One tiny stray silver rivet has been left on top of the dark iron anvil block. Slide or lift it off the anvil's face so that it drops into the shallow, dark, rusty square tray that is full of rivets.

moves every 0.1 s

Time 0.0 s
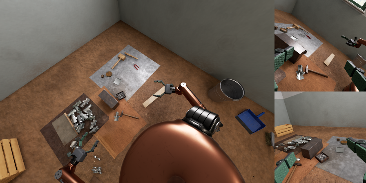C569 R542726344402514515513486598138e634679257 L400730230547514587586468459138e447693137

hold
R500503500 L500503500e498501497
R501510499e496510498 L501511499e495504493
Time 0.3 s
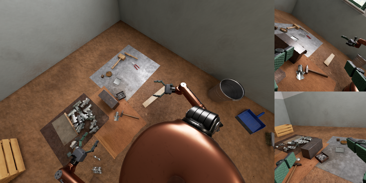C569 R542726344402514515513486598138e634680257 L400730230547514587586468459138e447693137

R501517499e493517496 L501518499e492509489
R500518500e492520496 L501519499e491510487
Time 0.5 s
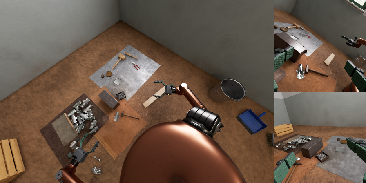C569 R547720345402514515513486598138e637673258 L405725230547514587586468459138e450685136

Re493516497 L499511501e491506488
L499503501e493501491
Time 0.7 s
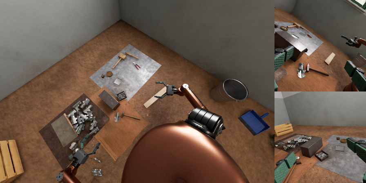C568 R547717344402514515513486598138e637671257 L406722229547514587586468459138e450681133

hold
hold
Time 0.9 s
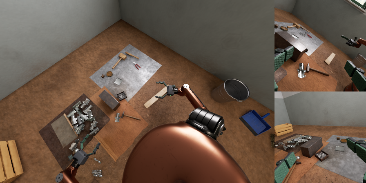C568 R548715343402514515513486598138e637670255 L407720229547514587586468459138e450679131

hold
R488502498499500498460
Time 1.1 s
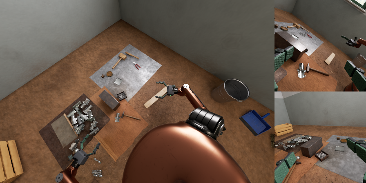C568 R548715343402514515513486598138e637670255 L407720229547514587586468459138e450679131

R473505495498501496460
R454508492497502492460
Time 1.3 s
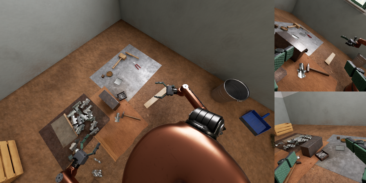C568 R545716343402515515513486598131e637670256 L407720229547514587586468459138e450679131

R441511489496502490460
R433512488496503488460
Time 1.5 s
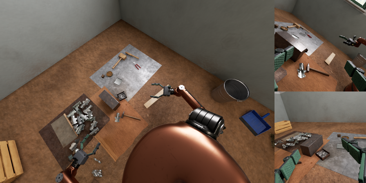C568 R536718341403521515513488598113e637670257 L407720229547514587586468459138e450679131

R430513487496503488460e500498530
R432513487496503488460e495502534
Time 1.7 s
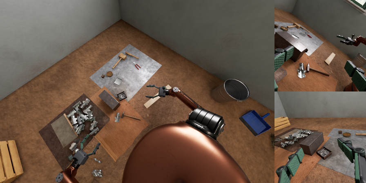C568 R525720339405528516513489599095e637670261 L407720229547514587586468459138e450679131

R434512488496503489460e482513526
R433511489496503489460e462530508
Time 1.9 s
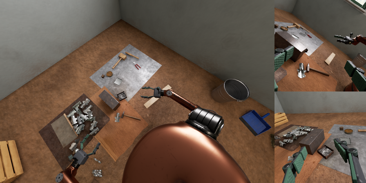C568 R514723337407534516514491599077e636671266 L407720229547514587586468459138e450679131

R431512489496503489460
R430514490496503488460
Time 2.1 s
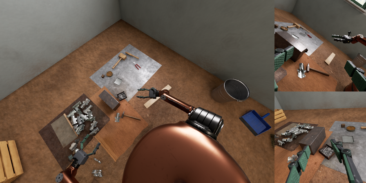C568 R503724335410540516514493599059e628677266 L407720229547514587586468459138e450679131

R430517491496504487461
R430520492496504487500
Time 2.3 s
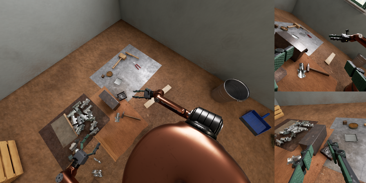C568 R492727334413546516515494599041e615685263 L407720229547514587586468459138e450679131

R430522491495504487500
R431523492495503487500
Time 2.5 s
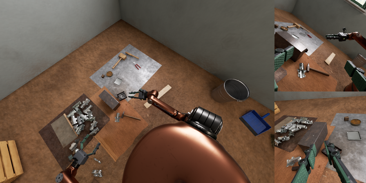C568 R481731332417553517517495598023e601691261 L407720229547514587586468459138e450679131

R431524493495503487500
R433527495496503487500e409510492
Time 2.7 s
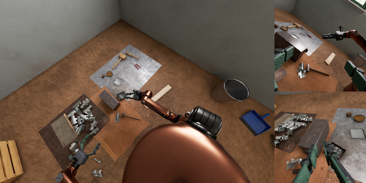C568 R469735331421559516518497598020e588694260 L407720229547514587586468459138e450679131

R434530496496503488500e407504491
R440531497496503489500e411498490
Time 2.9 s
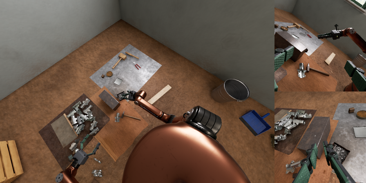C568 R458739330425564516519498598020e573695259 L407720228547514587586468459138e450679131

R449531499496502490500e426494497
R461528500497502491500e445492503
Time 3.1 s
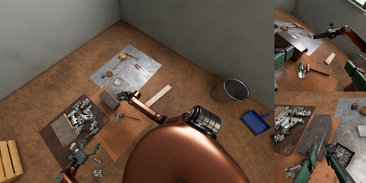C568 R449744330429569515521500598020e560695258 L407720229547514587586468459138e450679131

R472523501498502493500
R483515502
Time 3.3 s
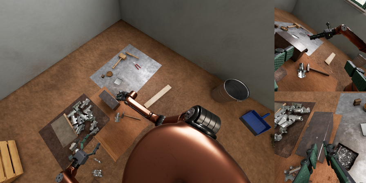C568 R444749330432572515521500598020e552693260 L407720229547514587586468459138e450679131

hold
hold
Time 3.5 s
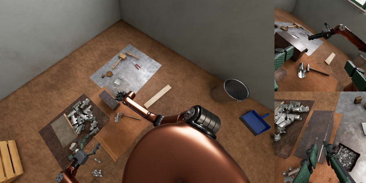C568 R442751331434573515522500598020e550693260 L407720229547514587586468459138e450679131

hold
hold
R485507501500499499500
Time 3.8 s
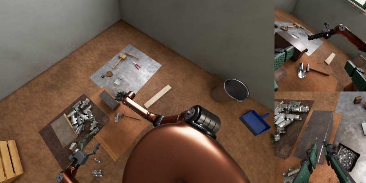C568 R441751331434573515522500598020e549693260 L407720229547514587586468459138e450679131

R469515501
R455523502
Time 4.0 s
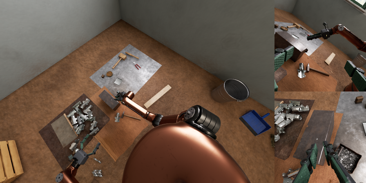C568 R438753331434574514521500598020e546692262 L407720229547514587586468459138e450679131

R453528502500499499500
R461528501
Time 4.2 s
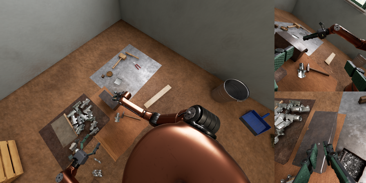C568 R430757331434574514521500598020e539690266 L407720229547514587586468459138e450679131

R471525501
R484516500
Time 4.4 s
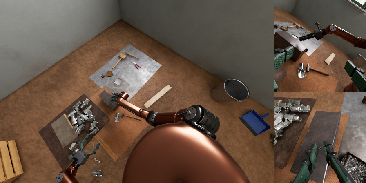C568 R424762331435574514520500598020e534687269 L407720229547514587586468459138e450679131

hold
R498502500
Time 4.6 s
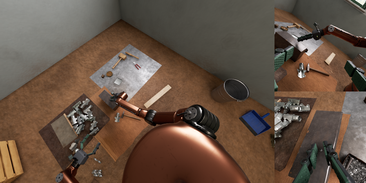C568 R423764331435574514521500598020e532686270 L407720229547514587586468459138e450679131

hold
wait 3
R500500500
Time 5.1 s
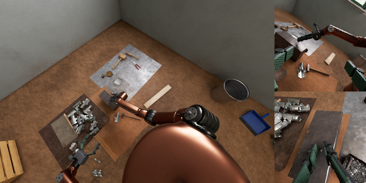C568 R422764331435574514521500598020e531686270 L407720229547514587586468459138e450679131

R500502500
R499504500
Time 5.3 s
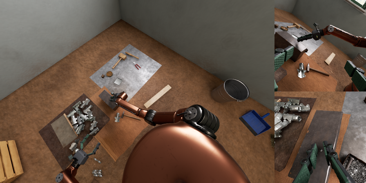C568 R422764331435574514521500598020e531686270 L407720229547514587586468459138e450679131

R499506500
R499506500
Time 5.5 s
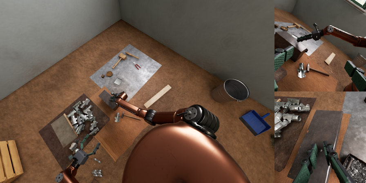C568 R422765331435574514521500598020e531686270 L407720229547514587586468459138e450679131

R499507500
R498507500
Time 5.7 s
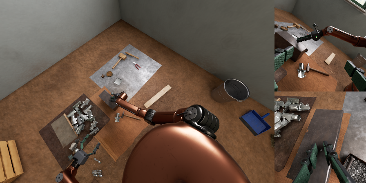C568 R422766331435574514521500598020e530686271 L407720229547514587586468459138e450679131

R498507500
R498507499
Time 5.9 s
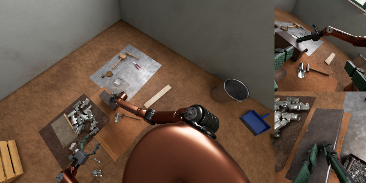C568 R422768331435574514521500598020e529685271 L407720229547514587586468459138e450679131

R498506500
R500499500
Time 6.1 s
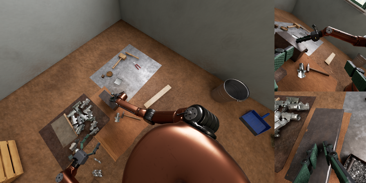C568 R421768331435574514521500598020e529685272 L407720229547514587586468459138e450679132

hold
hold
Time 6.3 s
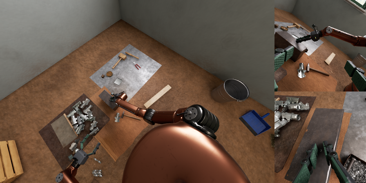C568 R421768331435574514521500598020e529685272 L407721229547514587586468459138e450679131

hold
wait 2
R500500500500500500480
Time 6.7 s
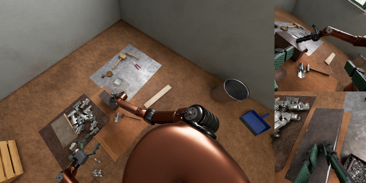C568 R421768331435574514521500598020e529685271 L407720229547514587586468459138e450679131

hold
hold
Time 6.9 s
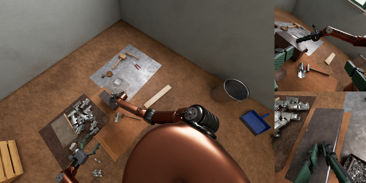C568 R421768331435574514521500598013e529685271 L407720229547514587586468459138e450679131

R500499500
hold
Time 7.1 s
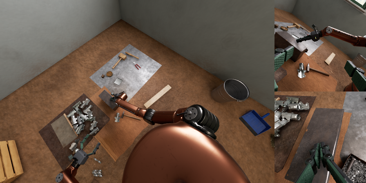C568 R421768331435574514521500598003e529685272 L407720229547514587586468459138e450679131

hold
hold
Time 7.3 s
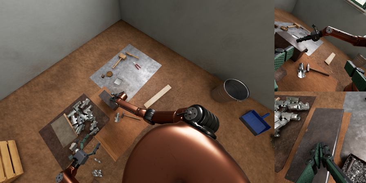C568 R421768331435574514521500598002e529685271 L407720229547514587586468459138e450679131

hold
hold
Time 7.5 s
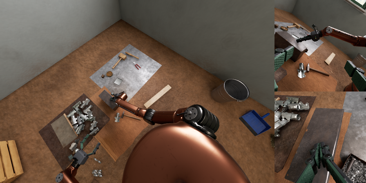C568 R421768331435574514521500598002e529685271 L407720229547514587586468459138e450679131

hold
R507493501500501500500
R516487505500503500500
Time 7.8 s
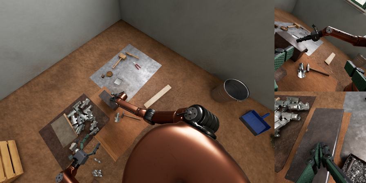C568 R422768331435574514521500598002e529685271 L407720229547514587586468459138e450679131

R532485515500506499500
R546489526499509499500
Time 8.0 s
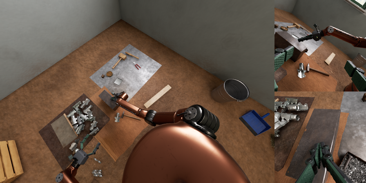C568 R425765333435575516523500597002e533687269 L407720229547514587586468459138e450679131

R554502534499510499500e521509490
R556515538499511499500e518507497
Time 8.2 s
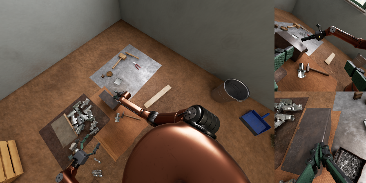C568 R434764338437575519529500596002e537689267 L407720229547514587586468459138e450679131

R551531536500511498500e512504505
R544543533500512498500
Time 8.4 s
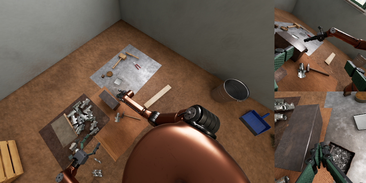C568 R443768344438576522534501594002e539690267 L407720229547514587586468459138e450679132

R533551526500511498500e494496516
R523554519500510498500e481491518
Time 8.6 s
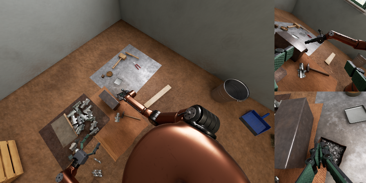C568 R449776349441576526540500592002e540689270 L407720229547514587586468459138e450679131

R513550510499509498500
R507543504500507498500
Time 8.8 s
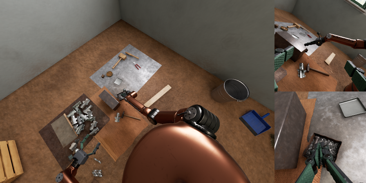C568 R452785352443577528545500589002e536688273 L407720229547514587586468459138e450679131

R502532501500505499500
R500521500500504499500
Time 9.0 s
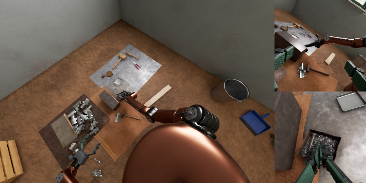C568 R452791352444577530548500588002e532685277 L407720229547514587586468459138e450679131

R500512500
hold
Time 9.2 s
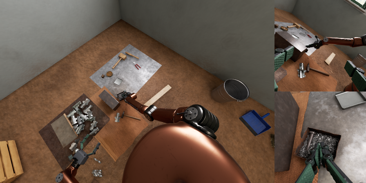C568 R452794352445577531549500587002e530684279 L407720229547514587586468459138e450679131

hold
hold
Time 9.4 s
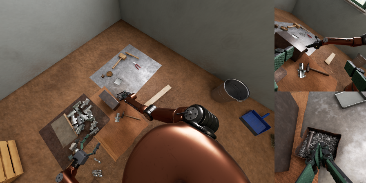C568 R452794352445578531550500587002e529683280 L407720229547514587586468459138e450679131

hold
R500500499500500500510
R500500499500500500508
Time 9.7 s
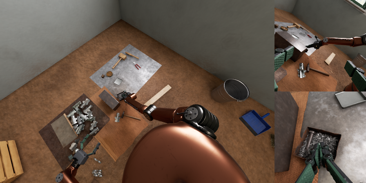C568 R452794352445578531550500587002e529683280 L407720229547514587586468459138e450679131

hold
R500499500
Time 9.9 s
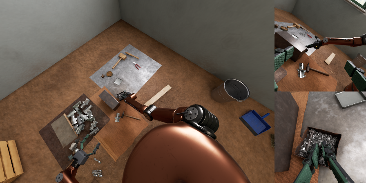C568 R452794351445578531550500587014e529683279 L407720229547514587586468459138e450679131

hold
hold
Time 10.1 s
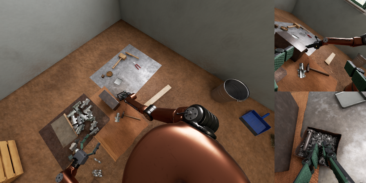C568 R452794352445578531550500587014e529683279 L407720229547514587586468459138e450679131

R500495500
R501486499
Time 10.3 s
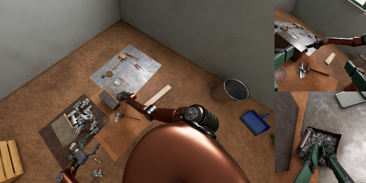C568 R452794352445578531550500587014e529684279 L407720229547514587586468459138e450679131

R502472498
R505458497
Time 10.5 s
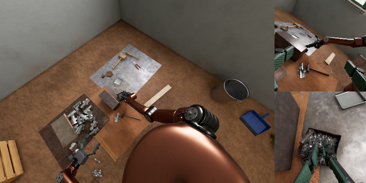C568 R452791351445578531550500587014e531685275 L407720229547514587586468459138e450679131

R510447495500500500540
R514443493500500500540
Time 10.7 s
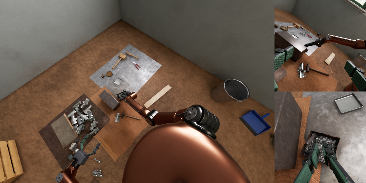C568 R453783351445578531550500587015e534688268 L407720229547514587586468459138e450679131

R518443490500500500540
R522445487500500500540
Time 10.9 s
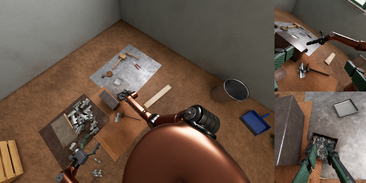C568 R456774349446578531550500587028e537689260 L407720229547514587586468459138e450679131

R525449485
R528454484e526506467
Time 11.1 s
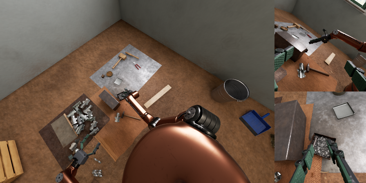C568 R460765347446578531550500587045e540690254 L407720229547514587586468459138e450679131

R528461485e534508477
R525470486e535508484
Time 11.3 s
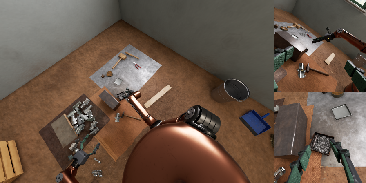C568 R465758345446578531550500587060e545691249 L407720229547514587586468459138e450679131

R518479488
R510488492
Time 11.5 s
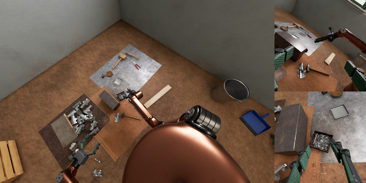C568 R468754342446578531550500587060e550692247 L407720229547514587586468459138e450679131

hold
hold
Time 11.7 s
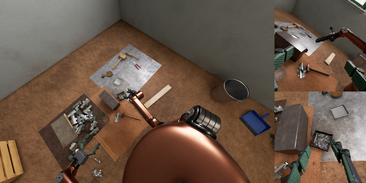C568 R469753342446578531550500587060e551692246 L407720229547514587586468459138e450679131

hold
hold
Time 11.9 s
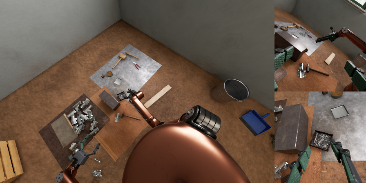C568 R469753341446578531550500587060e551692246 L407720229547514587586468459138e450679131

hold
hold
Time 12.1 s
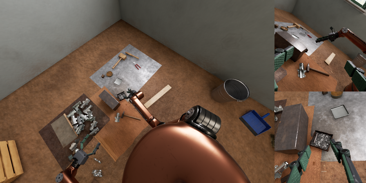C568 R469753341446578531550500587060e551692246 L407720229547514587586468459138e450679131

hold
hold
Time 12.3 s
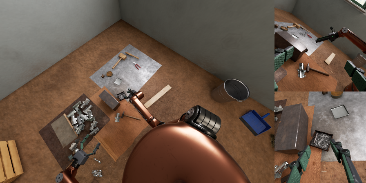C568 R469753341446578531550500587060e551692246 L407720229547514587586468459138e450679131

hold
hold
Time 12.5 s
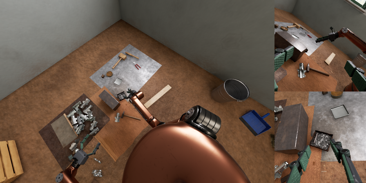C568 R469753341446578531550500587060e551692246 L407720229547514587586468459138e450679131

hold
hold
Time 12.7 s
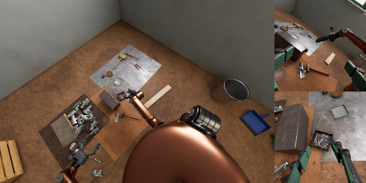C568 R469753341446578531550500587060e551692246 L407720229547514587586468459138e450679131

hold
hold
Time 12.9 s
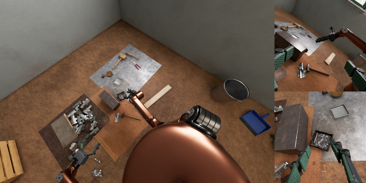C568 R469753341446578531550500587060e551692246 L407720229547514587586468459138e450679131

hold
hold
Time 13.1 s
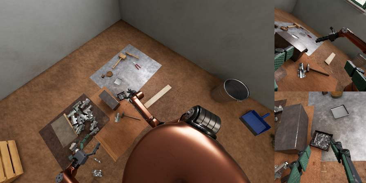C568 R469753341446578531550500587060e551692246 L407720229547514587586468459138e450679131

hold
hold
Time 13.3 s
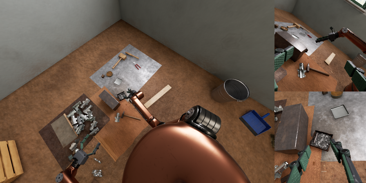C568 R469753341446578531550500587060e551692246 L407720229547514587586468459138e450679131

hold
hold
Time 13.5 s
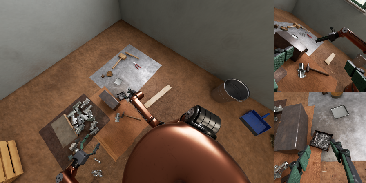C568 R469753341446578531550500587060e551692246 L407720229547514587586468459138e450679131

hold
hold
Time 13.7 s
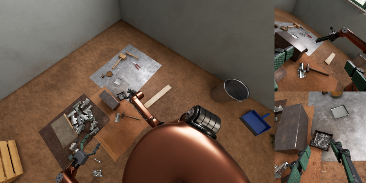C568 R469753341446578531550500587060e551692246 L407720229547514587586468459138e450679131

hold
hold
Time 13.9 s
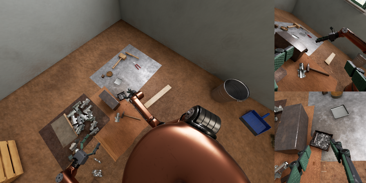C568 R469753341446578531550500587060e551692246 L407720229547514587586468459138e450679131

hold
hold
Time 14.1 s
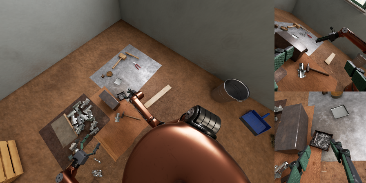C568 R469753341446578531550500587060e551692246 L407720229547514587586468459138e450679131

hold
hold
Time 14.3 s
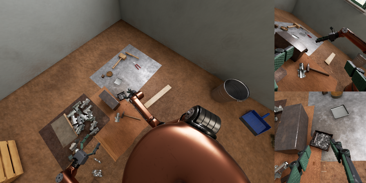C568 R469753341446578531550500587060e551692246 L407720229547514587586468459138e450679131

hold
hold
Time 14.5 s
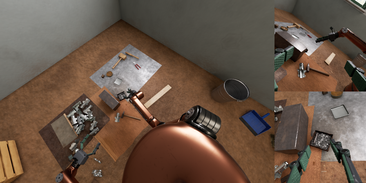C568 R469753341446578531550500587060e551692246 L407720229547514587586468459138e450679131

hold
hold
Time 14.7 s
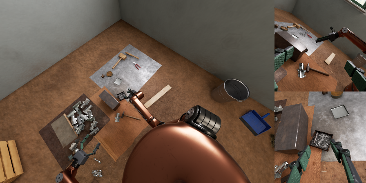C568 R469753341446578531550500587060e551692246 L407720229547514587586468459138e450679131

hold
hold
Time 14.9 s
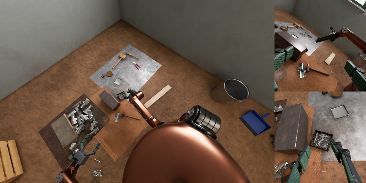C568 R469753341446578531550500587060e551692246 L407720229547514587586468459138e450679131

hold
hold
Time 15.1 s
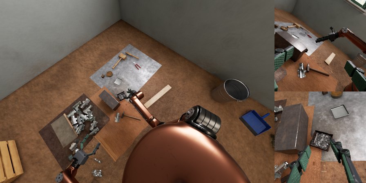C568 R469753341446578531550500587060e551692246 L407720229547514587586468459138e450679131

hold
hold
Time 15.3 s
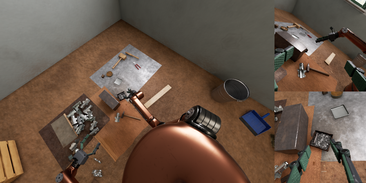C568 R469753341446578531550500587060e551692246 L407720229547514587586468459138e450679131

hold
hold
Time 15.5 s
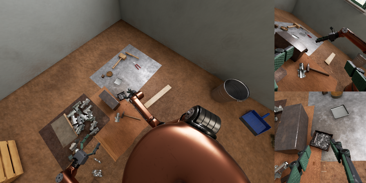C568 R469753341446578531550500587060e551692246 L407720229547514587586468459138e450679131

hold
hold
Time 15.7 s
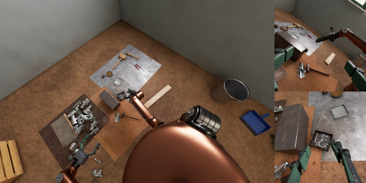C568 R469753341446578531550500587060e551692246 L407720229547514587586468459138e450679131

hold
hold
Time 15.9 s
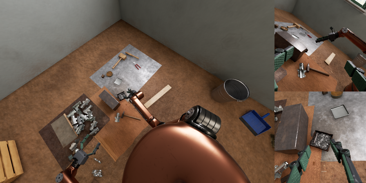C568 R469753341446578531550500587060e551692246 L407720229547514587586468459138e450679131

hold
hold
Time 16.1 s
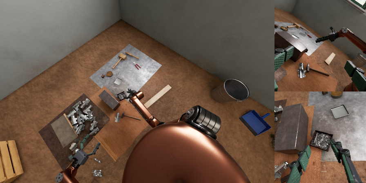C568 R469753341446578531550500587060e551692246 L407720229547514587586468459138e450679131

hold
hold
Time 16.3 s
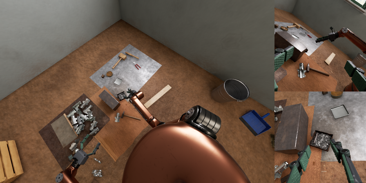C568 R469753341446578531550500587060e551692246 L407720229547514587586468459138e450679131

hold
hold
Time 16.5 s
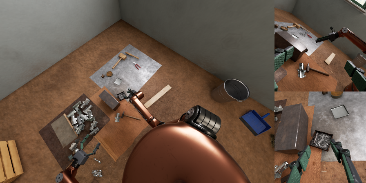C568 R469753341446578531550500587060e551692246 L407720229547514587586468459138e450679131

hold
hold
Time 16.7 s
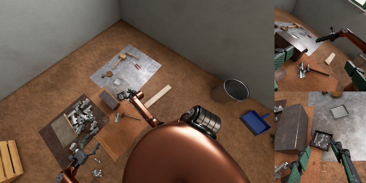C568 R469753341446578531550500587060e551692246 L407720229547514587586468459138e450679131

hold
hold
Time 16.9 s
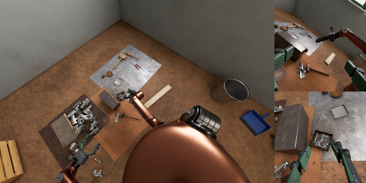C568 R469753341446578531550500587060e551692246 L407720229547514587586468459138e450679131

hold
hold
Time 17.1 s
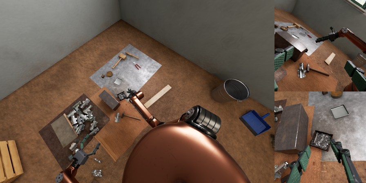C568 R469753341446578531550500587060e551692246 L407720229547514587586468459138e450679131

hold
hold
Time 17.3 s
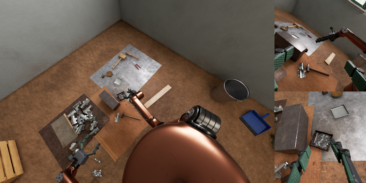C568 R469753341446578531550500587060e551692246 L407720229547514587586468459138e450679131

hold
hold
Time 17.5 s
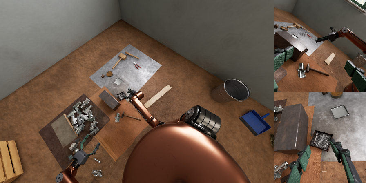C568 R469753341446578531550500587060e551692246 L407720229547514587586468459138e450679131

hold
hold
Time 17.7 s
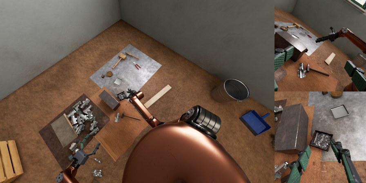C568 R469753341446578531550500587060e551692246 L407720229547514587586468459138e450679131

hold
hold
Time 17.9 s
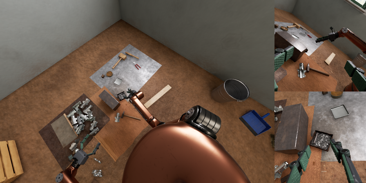C568 R469753341446578531550500587060e551692246 L407720229547514587586468459138e450679131

hold
hold
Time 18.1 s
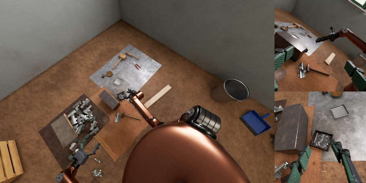C568 R469753341446578531550500587060e551692246 L407720229547514587586468459138e450679131

hold
hold
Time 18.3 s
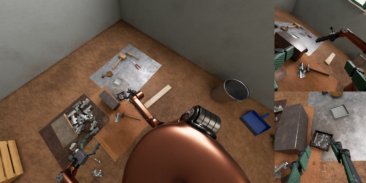C568 R469753341446578531550500587060e551692246 L407720229547514587586468459138e450679131

done
